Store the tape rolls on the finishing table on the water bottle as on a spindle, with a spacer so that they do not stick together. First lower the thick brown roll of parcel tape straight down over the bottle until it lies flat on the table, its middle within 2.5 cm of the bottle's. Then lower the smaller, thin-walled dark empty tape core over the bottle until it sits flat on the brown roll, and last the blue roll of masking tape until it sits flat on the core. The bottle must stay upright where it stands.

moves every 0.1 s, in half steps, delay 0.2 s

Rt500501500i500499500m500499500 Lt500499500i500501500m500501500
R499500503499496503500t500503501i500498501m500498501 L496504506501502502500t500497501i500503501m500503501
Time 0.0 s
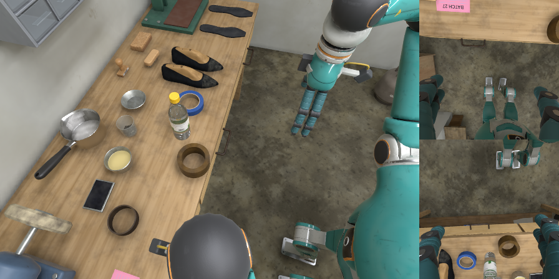C561 R550606331499600500473500404126t500425646i512574647m488574647e613571365 L495616250501600500526500596126t500575645i512426647m488426647e515577180

R496500506498490505500t500509503i500493502m500493502 L493510517505504506500t500488504i500509503m500509503
R492502511500484509500t500503501i500497501m500497501 L488520535511506513500t500495502i500504501m500504501
R489502514499480512500t500507502i500494502m500494502 L479532553514510520500t500488503i500509502m500509502
R486502518498474514500t500496498i500503498m500503498 L474536566518516523500t500501499i500499499m500499499
R484504521500468518500 L475534572521520525500t500494501i500505501m500505501
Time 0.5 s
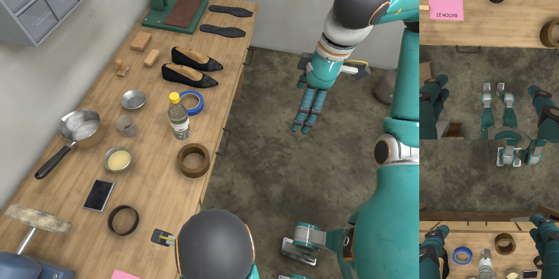C561 R549607332494600499482498402121t500431647i512569648m488569648e614572367 L493619255494600505530497595118t500567648i512432648m488432648e514578181

R485504523501466520500i500504498m500504498 L477530571521520525500t500509497i500494498m500494498
R485502523502468521500 L478528569521522525500t500508497e491512513
R485502523503468521500 L479526566521522525500
R485502525503468521500 L482524564519524524500
R484502526505468520500 L484524563520524523500
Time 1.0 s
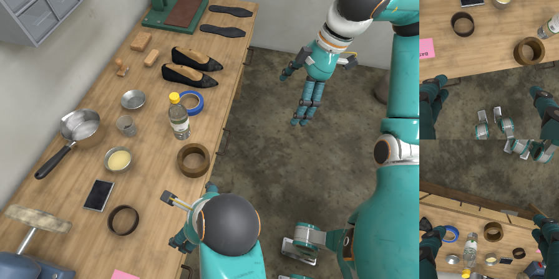C561 R544607338478597495512498401126t500427646i512571647m488571647e616581374 L485628275474593526549489586123t500571646i512430647m488430647e511582185

R484504526507468519500 L486524562520526523500
R485504523508468521500 L489526559519526522500
R484504526509468522500 L490528561519526522500
R485504528511468522500 L491530560521526521500
R485504528512470521500 L492530557520526519500e485532510
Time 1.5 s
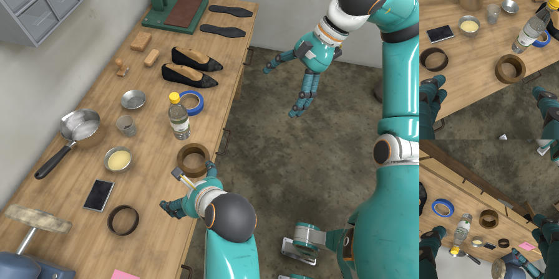C561 R539608345461592491541509409126t500427645i512571647m488571647e618591381 L481635292465579549570488570126t500573645i512429647m488429647e507588188

R485504528514470520500 L493534555520526519500e486534512
R483506528514470520500 L496536555520526519500
R483506528514472520500 L498542555520528519500
R484506530517472521500 L500544554521528521500
R484506530519472520500 L501546548520526519500
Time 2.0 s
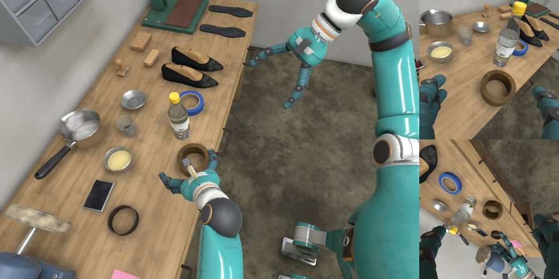C561 R535609353447584489561529426126t500427645i512571647m488571647e619603386 L480643309467562572587491548126t500573645i512429647m488429647e503598192

R483508528519472520500 L502548546520524517500
R485508525515476517500 L500540536515518513500
R490506520513482514500 L501530524511514508500
R493502512509490509500 L501516511507508505500
R497502504 L502506504
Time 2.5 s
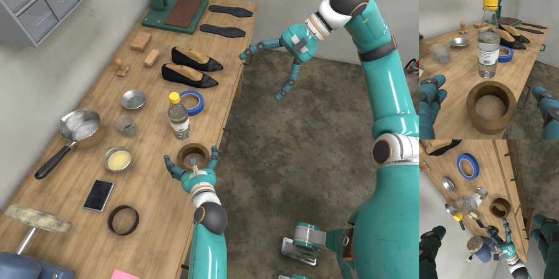C561 R530611361436575486570550449126t500427645i512571647m488571647e619616389 L480655321476544586596499527126t500573645i512429647m488429647e499615196

hold
hold
R499500503 L498502501
R496502506504496503500 L499512503
R491504513511488508500 L500526509
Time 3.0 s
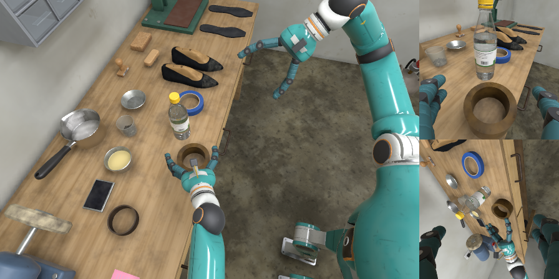C561 R529611362434574487570554452126t500427645i512571647m488571647e619618390 L481656322478542588597500524126t500573645i512429647m488429647e498618197

R486508522518482514500e504524503 L499548516
R483512528521478516500e508530503 L500564522
R481514529522474518500e504536503 L498570519
R480516532524474517500e497538504 L498566514t500495500i500503500m500503500
R479516530526476516500 L499548507t500487500i500511500m500511500
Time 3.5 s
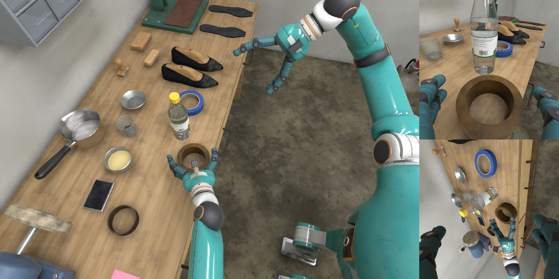C561 R526613367428569486569566471126t500427645i512571647m488571647e620623390 L481668326478542588597500524126t500573645i512429647m488429647e498627200

R479518530526476516500 L501532502i500511500m500511500
R479518530528476515500 L501512502t500491499i500510499m500510499
R476522529528476515500 L500506500t500504501i500497500m500498500
R476522528527478514500 Lt500498503i500501502m500502502
R477522527527478514500 Lt500489503i500507502m500508502
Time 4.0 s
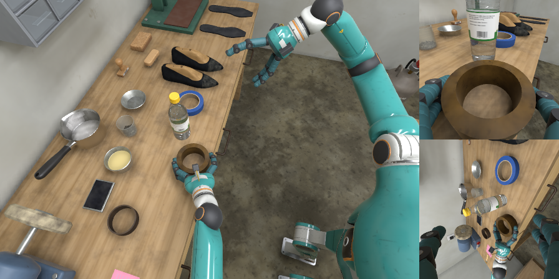C561 R520617375422561485561579505126t500427645i512571647m488571647e620633391 L481677327478542588597500524105t500562645i512440647m488439646e499637202

R481518520523482511500 Lt500481501i500515501m500516501
R486514516517488507500
R493506508508494503500
R498502501503498501500 Lt500483501
hold
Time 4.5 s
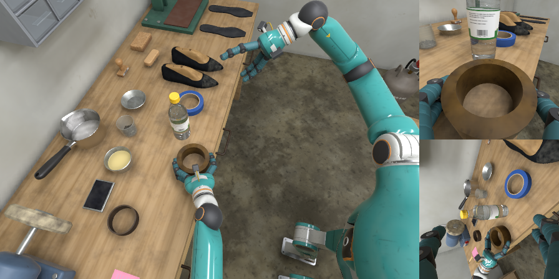C561 R515622381419556483550581530126t500427645i512571647m488571647e619638390 L481678327478542588597500524102t500561647i512442647m488441647e499637202

hold
R494506505505494502500 L500488500
R487512511513488505500 L500472500
R482520518520484508500 L500450500e496450502
R477526520525480510500 L500428500
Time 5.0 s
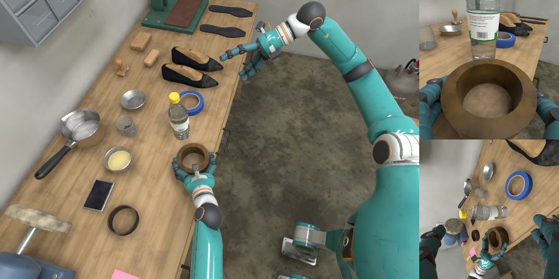C561 R514623382419556483548581535126t500427645i512571647m488571647e619639390 L481676327478542588597500524102t500561646i512442647m488441647e499636202

R473528522528476511500 L503410501500498500500
R470530521529476510500 L502406499
R471530519529476508500 L502400499500496500500
R471530519529476508500e488504499 L500398500500494500500e512416501
R470532517529474508500e471518496 L501400502
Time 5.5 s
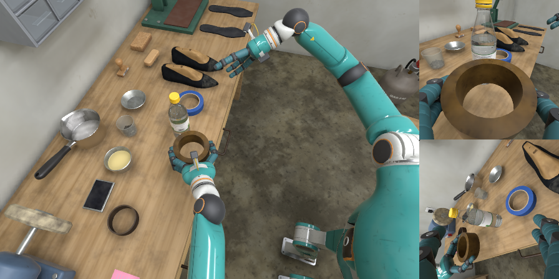C561 R506630387418553479531572562126t500427645i512571647m488571647e616642390 L481654327476542588597500526102t500561646i512442647m488441647e498620202

R472532516529474508500 L501400506500496500500
R470534512527474509500 L493406517499494498500
R470534512529474508500 L487412533500492500500
R472534511529474508500 L480430554500492500500
R471532510527474509500 L473450573500494500500
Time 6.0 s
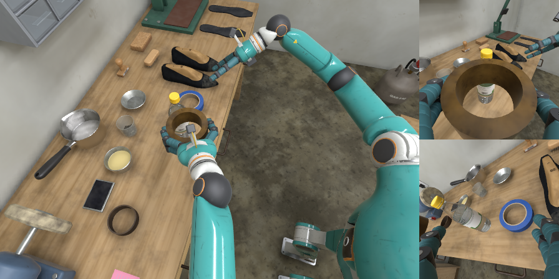C561 R499639391419553473508555583126t500427645i512571647m488571647e608646389 L479627330472542586595500531102t500561646i512442647m488441647e503599204

R470534508527472509500 L469472578500494500500
R471534505526472507500 L469490573500494500500
R478526504521478506500 L477500553
R484518503513486505500 L486504531
R492508502508492503500 L493502512
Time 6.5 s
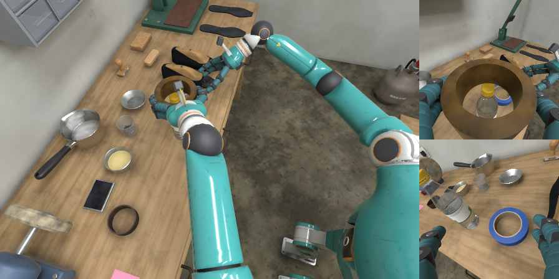C561 R491648393423554466482532593126t500427645i512571647m488571647e599649387 L472618348467543584593500536102t500561646i512442647m488441647e508596224

L497500504
hold
hold
R494508501505494502500 L496504511
R487516502512488505500 L492510524500498500500
R479526502517480507500 L486530536
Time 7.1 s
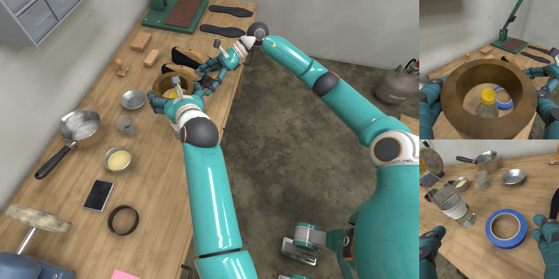C561 R489650394424554465477527593126t500427645i512571647m488571647e596650386 L471618351467542584593500537102t500561646i512442647m488441647e509599229

R474530502522474509500 L486550536
R471532501522470509500 L489568523
R474532502522470509500 L495578509
R477530498520474510500 L498584501
R481526498520478508500 L499584498
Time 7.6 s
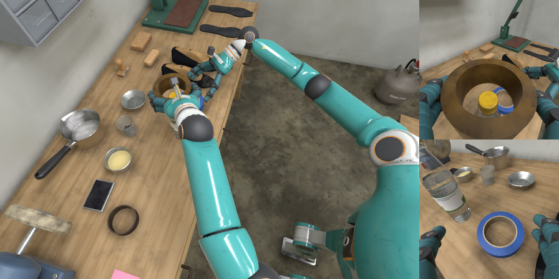C561 R484657394428555459457510590126t500427645i512571647m488571647e587650384 L468628358466542584593500537102t500561646i512442647m488441647e512607238

R484520499514482506500 L500584500
R489514501511488504500 L500584500e498534505
R494508501505494502500 L500586500
L500584500
L499584498
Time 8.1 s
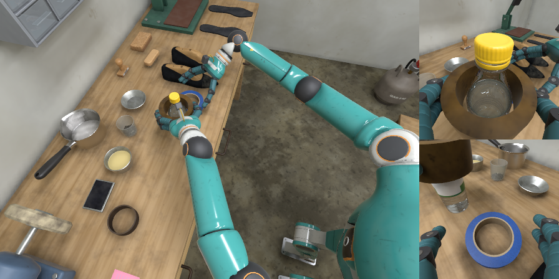C561 R479663394432557454440493580126t500427645i512571647m488571647e579649380 L468652359466542584593500537102t500561646i512442647m488441647e510617239

L500578500
L500562500
L498544501
L500530500
L500520500t500487501i500509501m500510501
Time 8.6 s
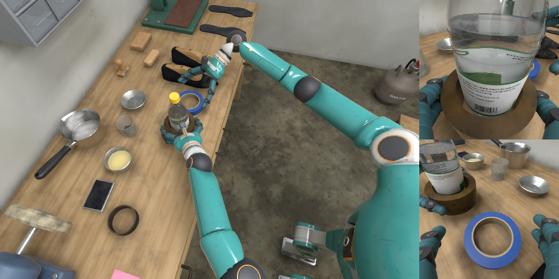C561 R479663394432557454440493579126t500427645i512571647m488571647e578649380 L468673358466542584593500537102t500561646i512442647m488441647e511630240

L500510500t500496501i500503501m500503501
L500504500t500501500i500499500m500499500
Lt500502500i500498500m500498500
Lt500503500i500497500m500497500
Lt500503500i500496500m500496500
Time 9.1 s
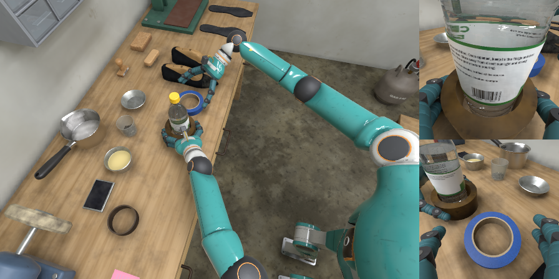C561 R479663394432557454440493579126t500427645i512571647m488571647e578649380 L468678359466542584593500537105t500562646i512441647m488440647e512633241

Lt500503500
Li500497500
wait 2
Lt500500499i500499499
hold
Lm500499500
L501498497
L505494487
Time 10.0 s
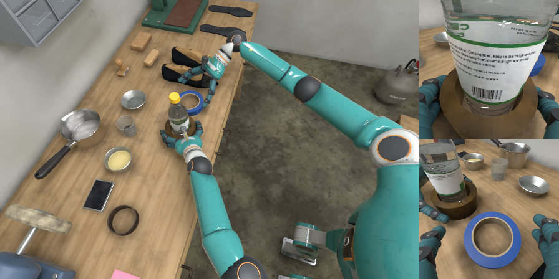C561 R479663394432557454440493579126t500427645i512571647m488571647e578649380 L468678359466542584593500537115t500567645i512435647m488435647e512633241

L509488473
L517474449
L524460426t500495500i500505500m500504500
L518456409501498502500t500494500
L506462399i500505500m500504500
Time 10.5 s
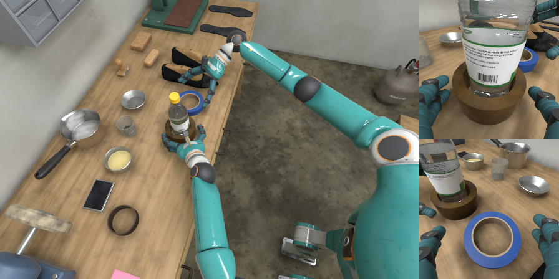C561 R479663394432557454440493579126t500427645i512571647m488571647e578649380 L470675353466542584593500537115t500567645i512435646m488434647e507634232

L482474400500494500500t500499500i500501500m500500499e475480403
L459486402498490501500t500498501i500504501m500503500
L444492405498490501500t500500501i500501500
L439498407500488500500t500497501i500505501m500504501
L435498409500488500500t500490501i500509501m500509501
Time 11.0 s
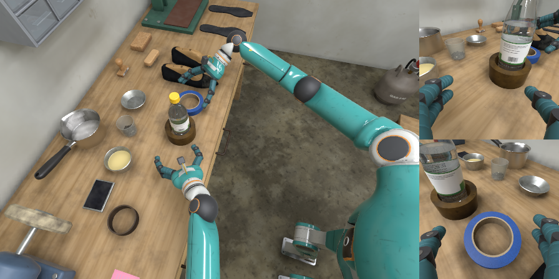C561 R479663394432557454440493579126t500427645i512571647m488571647e578649380 L467666324461542582590501543103t500561646i512441647m488439647e499632204

L436498411498488501500t500499500i500501500m500501500
L438498410498488501500t500503499i500496499m500498499e506478435
L438500410500490500500
L435496409500488500500
L437498408498488501500
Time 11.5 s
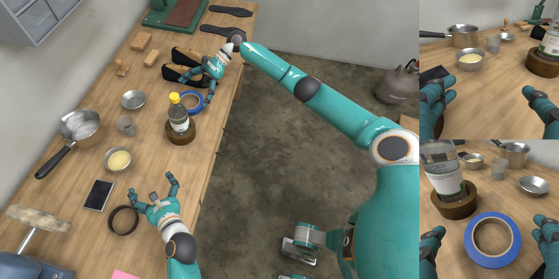C561 R479663394432557454440493579126t500427645i512571647m488571647e578649380 L449665299451542577585502553099t500559646i512443647m488443647e499629185

L442498413498490501500
L446498422498490501500e511480463
L459498444500492500500e508484476
L474498466501494502500e504488489
L488498484e502494495
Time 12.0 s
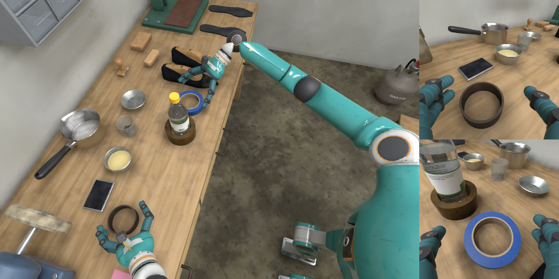C561 R479663394432557454440493579126t500427645i512571647m488571647e578649380 L433665275444542571579503561102t500560646i512441646m488441646e502624171

Le501498497
hold
hold
L501508506
L498518514
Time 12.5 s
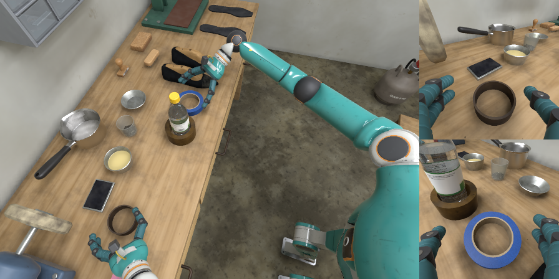C561 R479663394432557454440493579126t500427645i512571647m488571647e578649380 L431664272442542570578503562102t500560646i512441646m488441646e503622169

L494532523
L490542529
L492550524
L492548515t500494500i500505500m500505500
L495538507t500486500i500513500m500513500
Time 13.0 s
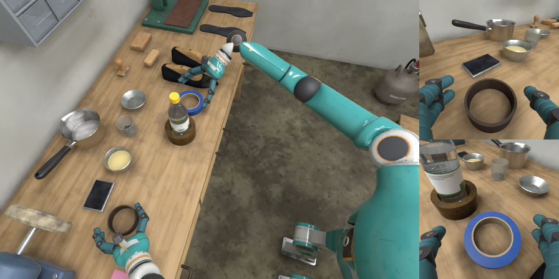C561 R479663394432557454440493579126t500427645i512571647m488571647e578649380 L430671277442542570578503562102t500560646i512441646m488441646e501628173

L499524503m500513500
L500512500i500511500m500506500
Lt500507500i500505500m500500501
Lt500505500i500501500m500503500
Lt500499500i500502500m500506500
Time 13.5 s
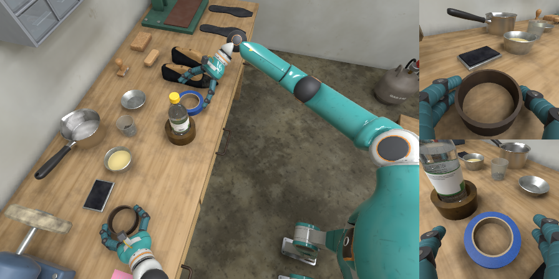C561 R479663394432557454440493579126t500427645i512571647m488571647e578649380 L429679279442542570578503562080t500550646i512453646m488451646e501635176

Lt500490500i500509500m500511500
Lt500490500i500510500m500510500
Lt500490500i500510500m500510500
Lt500490500
hold
Li500507499
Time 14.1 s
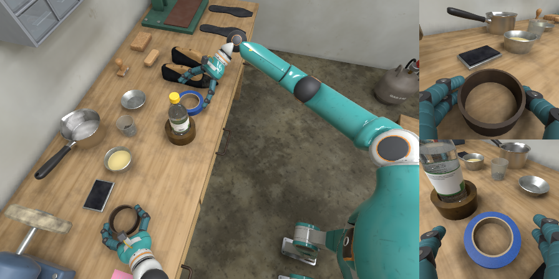C561 R479663394432557454440493579126t500427645i512571647m488571647e578649380 L429680279442542570578503562078t500552646i512457647m488456647e501635176

L500496500
L500484500
L500468500
L504440507
L511418519499502498500t500489500i500508500m500510499
L522412540499508498500
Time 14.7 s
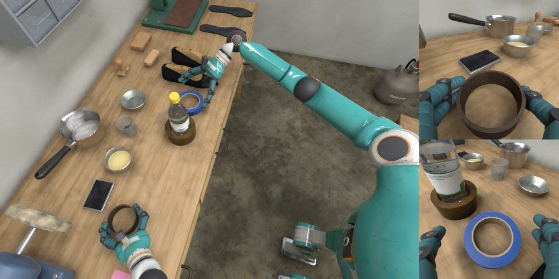C561 R479663394432557454440493579126t500427645i512571647m488571647e578649380 L429675279442542570578503562077t500551645i512458646m488457647e501633176

L528416557500514500500e496418538
L534422570500518500500
L539428575500516500500
L539434575499516498500
L538430577499518498500
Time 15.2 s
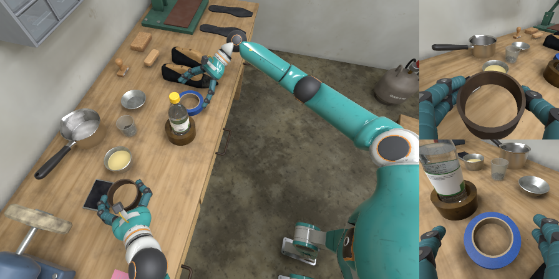C561 R479663394432557454440493579126t500427645i512571647m488571647e578649380 L436652293450542576584503554076t500551645i512458647m488457647e500613183

R500500500 L539428579500516500500
L540434578500516500500
L539434579500518500500
L540438581500518500500
L542446586500516500500
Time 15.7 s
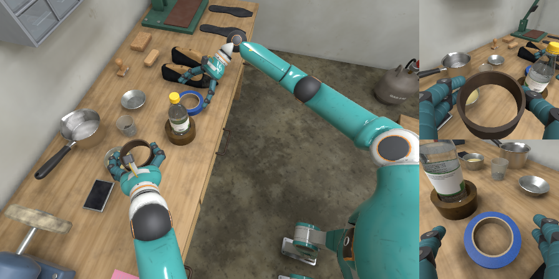C561 R479663394432557454440493579126t500427645i512571647m488571647e578649380 L446633315462542582591503540076t500551645i512458647m488457647e501602198

L544456590500516500500
L546468593501518502500
L547480595501518502500
L543490592500516500500
L540498585500514500500
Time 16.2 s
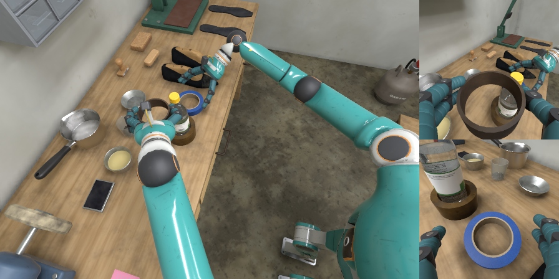C561 R479663394432557454440493579126t500427645i512571647m488571647e578649380 L458621339476542587597504524076t500551645i512458647m488457647e504604218

L531502563502510499500
L518502538502506499500
L506500517
L503500505501500502500
hold
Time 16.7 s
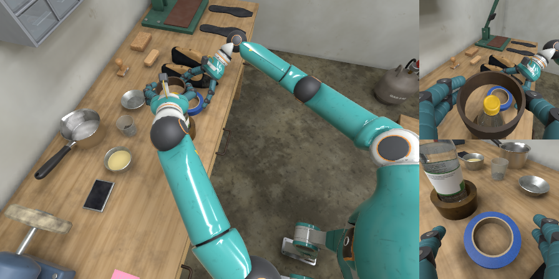C561 R479663394432557454440493579126t500427645i512571647m488571647e578649380 L467620356486542590599503514076t500551645i512458647m488457647e512609240

hold
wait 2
L497500499
L497498499
hold
hold
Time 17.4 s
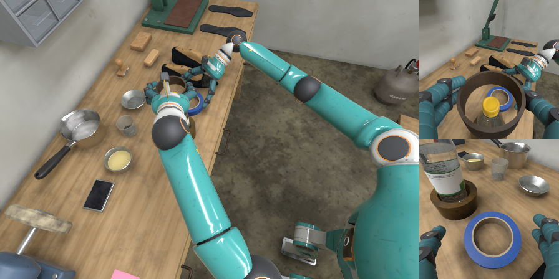C561 R479663394432557454440493579126t500427645i512571647m488571647e578649380 L467620357485542590599503515076t500551645i512458647m488457647e513609241

hold
L502512508
L503528514501500502500
L502552513500500504500
L500572504500500504500
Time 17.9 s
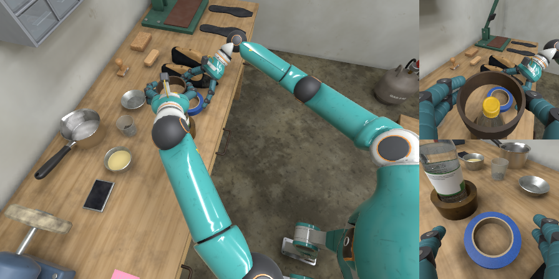C561 R479663394432557454440493579126t500427645i512571647m488571647e578649380 L467622358485542590599503515076t500551645i512458647m488457647e513609241

L498582501502500504500
L498588501
L501588502
L501588502
L500588500
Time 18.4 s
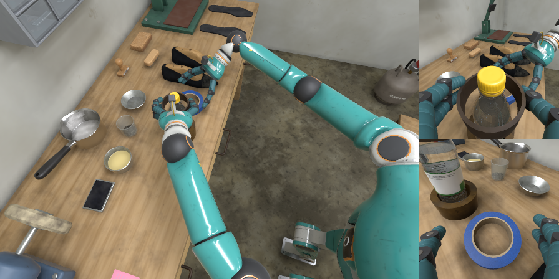C561 R479663394432557454440493579126t500427645i512571647m488571647e578649380 L467643359484541590599506515076t500551645i512458647m488457647e511620240

L499584498
L500566500
L500548500
L498532501
L500522500t500492500i500506499m500507499
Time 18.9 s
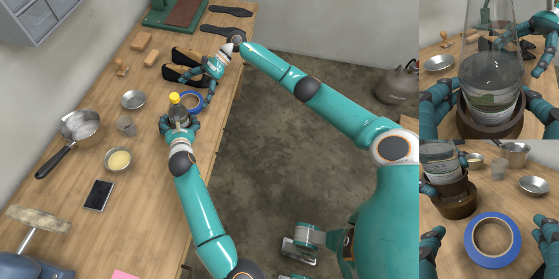C561 R479663394432557454440493579126t500427645i512571647m488571647e578649380 L467663359484541590599506515076t500551645i512458647m488457647e511633240

L500510500t500497500i500502500m500502500
Lt500501500i500499500m500499500
Lt500502500i500498500m500498500
Lt500503500i500497500m500497500
Lt500504500i500496500m500496500
Lt500505500i500490500m500492500
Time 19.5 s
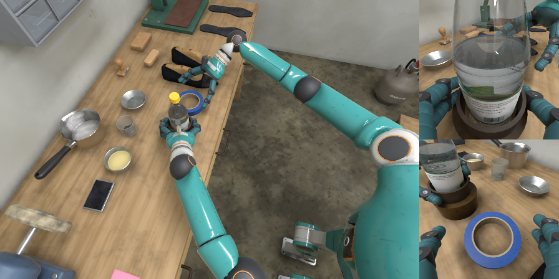C561 R479663394432557454440493579126t500427645i512571647m488571647e578649380 L467667359484541590599506515080t500553645i512456646m488455647e512637241

Lt500502500i500492500
Lt500499500
hold
Lt500498500
hold
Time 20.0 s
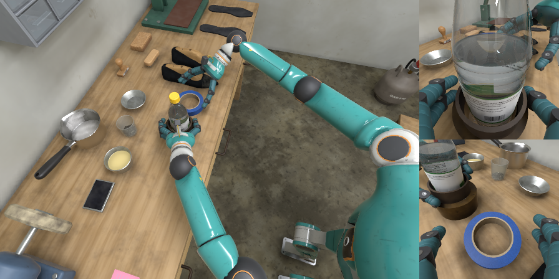C561 R479663394432557454440493579126t500427645i512571647m488571647e578649380 L467668359484541590599506515091t500555645i512447647m488447647e512637241

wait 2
R494512501 L503490492t500504500i500496500m500496500
R487524500 L504480480t500512500i500487500m500487500e475472463
R480542496 L505462460t500517501i500484501m500484501
R480552496t500505500i500496500m500496500 L509446442
R487546495t500512500i500488500m500488500 L513434431i500491499m500491499
R494530496t500512500i500488500m500488500 L517432425t500504499
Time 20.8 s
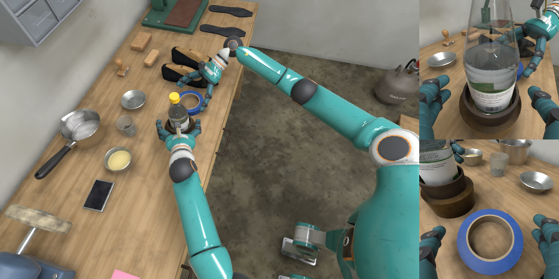C561 R475670393432557454440493579126t500427646i512571647m488571647e576651379 L468661353484541590599506515120t500569646i512432647m488432647e507631233

R500516500t500509500i500490500m500490500 L517434421500500500500
Rt500504500i500496500m500501500 L517436421i500499500
R500502500t500497501i500500501m500498501 L517442425
Rt500501502i500497501m500493502 L514450433
Rt500506502i500493501m500489501 L511464450
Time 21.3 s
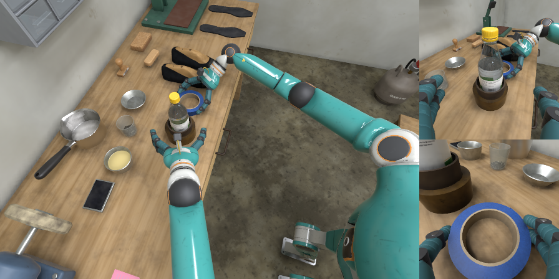C561 R474676393432557454440493579104t500439646i512557647m488562646e574653377 L472643332483540590599507515126t500575645i512426646m488426646e501608210

Rt500509502 L507476468
Rt500511501i500492500m500489501 L503490488
Rt500511501m500488501 L501498497
Rt500511500i500495499m500486500
Rt500512500m500485500 L500500500
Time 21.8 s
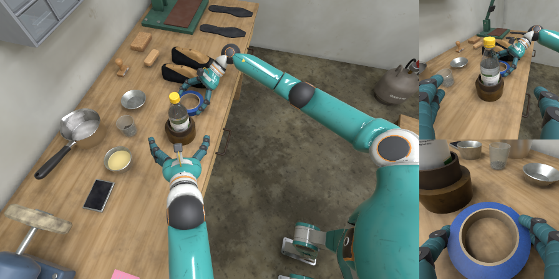C561 R474676393432557454440493579098t500439647i512550648m488560647e574653377 L474636322484541590599506515126t500575645i512426647m488426646e502601197

R500498500i500498500m500484501
R500488500t500508501i500502500m500488501
R500470500t500505501i500504500m500490501
R500444500t500504501i500505500m500491501
R500422500t500502500i500503500m500492501
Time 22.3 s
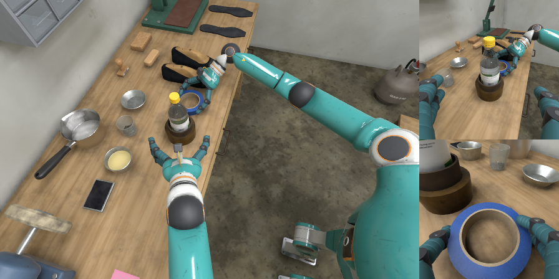C561 R474674393432557454440493579097t500439646i512548647m488560646e575653377 L474636322484541590599506515126t500575645i512426647m488426646e502601197

R498406496t500502500i500502500m500493501
R499400494t500502500i500502500
R498396492m500494501e482452500
R498396492t500504501i500500499m500493501
R498398487t500508501i500497500m500491501
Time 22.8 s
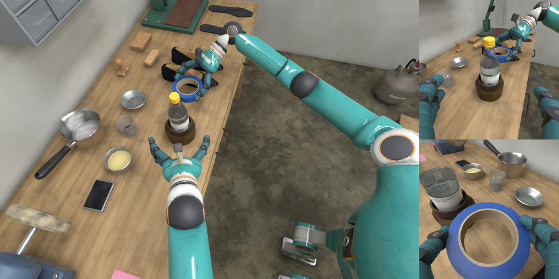C561 R474651392432557454440493579101t500437645i512552647m488559646e573643379 L474636322484541590599506515126t500575645i512426647m488426646e502601197

R497398481t500510501i500495500m500490501
R495404467i500497500
R492416448t500507501i500499500m500491501
R489438427t500504501i500502500m500492501
R486458413t500503501i500503500
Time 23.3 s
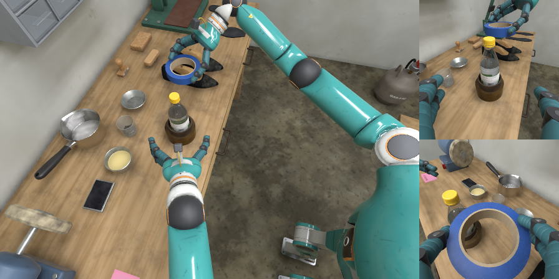C561 R473624386432557454440493579098t500439645i512549647m488559646e568629378 L474636322484541590599506515126t500575645i512426647m488426646e502601197

R486480409t500502501i500503500m500493501e492522493
R490494416i500503500m500494501e489528492
R492502439t500502501m500495501e493520495
R495502462t500505501i500501500
R498500483t500508501i500498500m500493501
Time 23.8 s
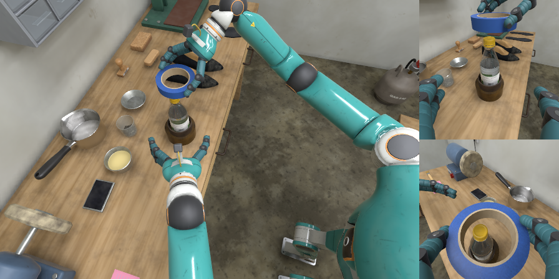C561 R470617363432558454440493579102t500437646i512552647m488559646e566631376 L474636322484541590599506515126t500575645i512426647m488426646e502601197

Rt500512501i500495500m500490501
Rt500513501i500493500m500487501
Rt500511501i500495500
R500502500t500506501i500500501m500489501
R496510497t500504501i500503500m500491501
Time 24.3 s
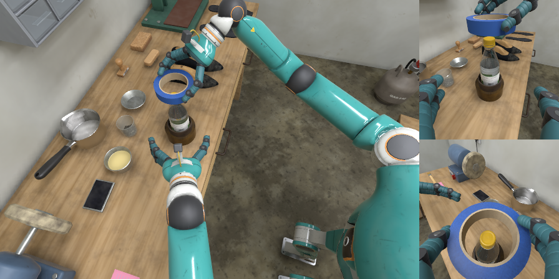C561 R470617360432557454440493579098t500439646i512549647m488560646e565632376 L474636322484541590599506515126t500575645i512426647m488426646e502601197

R495522494t500503501i500505500m500492501
R495542494t500502500m500493501
R496560495i500503500
R499572498t500502500i500502500m500494501
R500576500t500503501
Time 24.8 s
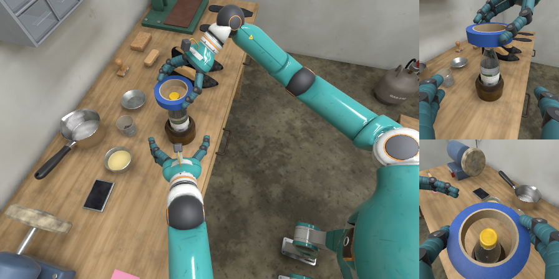C561 R469624359432557454440493579101t500437645i512551647m488559646e566635376 L474636322484541590599506515126t500575645i512426647m488426646e502601197

R502578499t500506501i500499500m500493501
R502578499t500510502i500496500m500491501
R500574500t500512502i500494500m500488501e518546496
R500568500e514544493
R500554500t500509501i500498500m500488501
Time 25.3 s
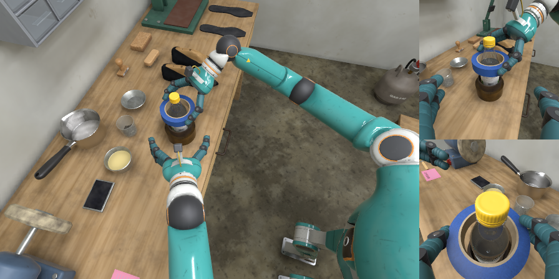C561 R469645359432557454440493579099t500438646i512550647m488559646e572648378 L474636322484541590599506515126t500575645i512426647m488426646e502601197

R500536500t500506501i500502500m500490501
R502522499t500504500i500503500m500491501
R502516499t500503500m500494501
R500510500t500501500i500499500m500498500
Rt500500501m500501500
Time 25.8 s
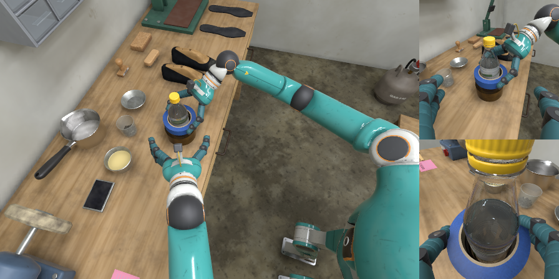C561 R469656359432557454440493579099t500438646i512549647m488559646e575655376 L474636322484541590599506515126t500575645i512426647m488426646e502601197

Rt500499500i500501500m500502500
Rt500498500i500502500m500504500
Rt500496500i500504500m500504500
R500502500500500500500t500493500i500518499m500507500
Rt500497500i500521499m500504501
Ri500514499
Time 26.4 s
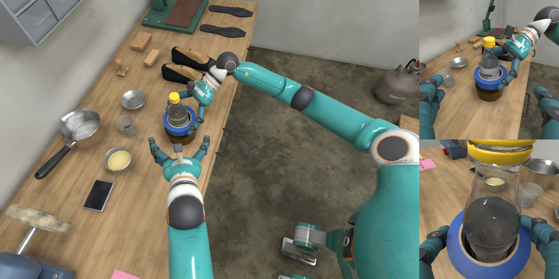C561 R469657359432557454440492579105t500435645i512551647m488563646e575656376 L474636322484541590599506515126t500575645i512426647m488426646e502601197

Ri500502499m500499500
Rt500501500m500499500
Ri500498500
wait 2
R507490505t500492500i500507500m500507500
R518480514
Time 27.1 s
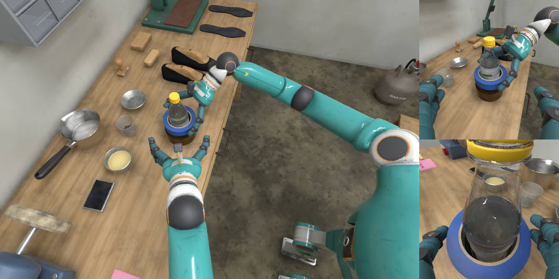C561 R469657359432557454440492579117t500432646i512567646m488567647e575656376 L474636322484541590599506515126t500575645i512426647m488426646e502601197

R534462524t500495500
R547446533
R557436539
R563434543
R567432545
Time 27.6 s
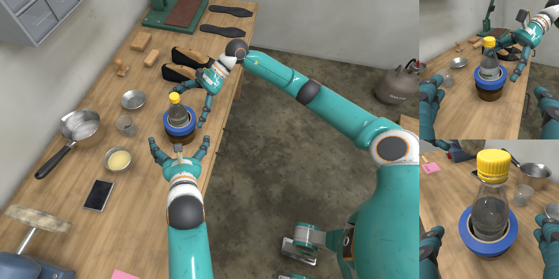C561 R475649363432557454440492580126t500425646i512574646m488574646e580652380 L474636322484541590599506515126t500575645i512426647m488426646e502601197

R567436545
R562440545
R556448542e526474512
R541464529
R526478516
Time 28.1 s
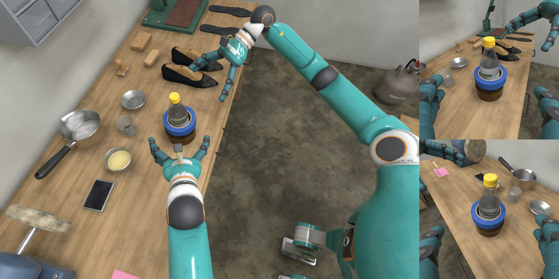C561 R495630377432557454440492579126t500425646i512574646m488574646e591643387 L474636322484540590599506515126t500575645i512426647m488426646e502601197

R511490508
hold
R500500500
hold
hold
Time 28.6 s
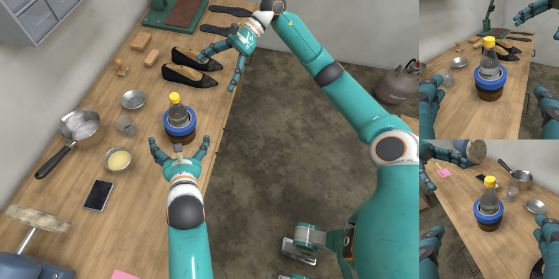C561 R500625380432557454440492579126t500425646i512574646m488574646e594640388 L474636322484541590599506515126t500575645i512426647m488426646e502601197

hold
hold
hold
hold
hold
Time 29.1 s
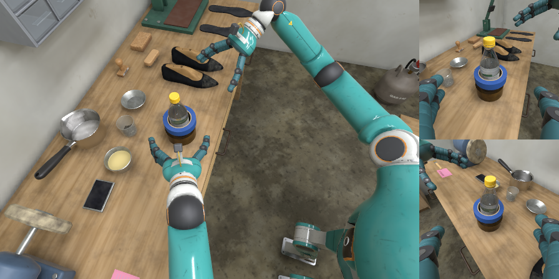C561 R500626380432557454439492579126t500425646i512574646m488574646e594640388 L474636322484541590599506515126t500575645i512426647m488426646e502601197

hold
hold
hold
hold
hold
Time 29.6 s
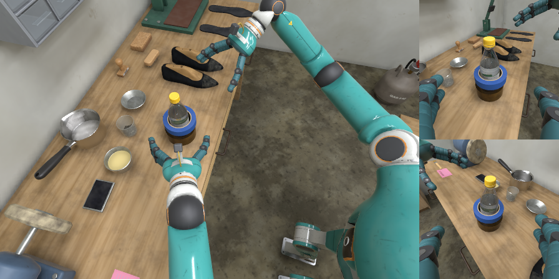C561 R500626380432557454439492579126t500425646i512574646m488574646e594640388 L474636322484541590599506515126t500575645i512426647m488426646e502601197

done
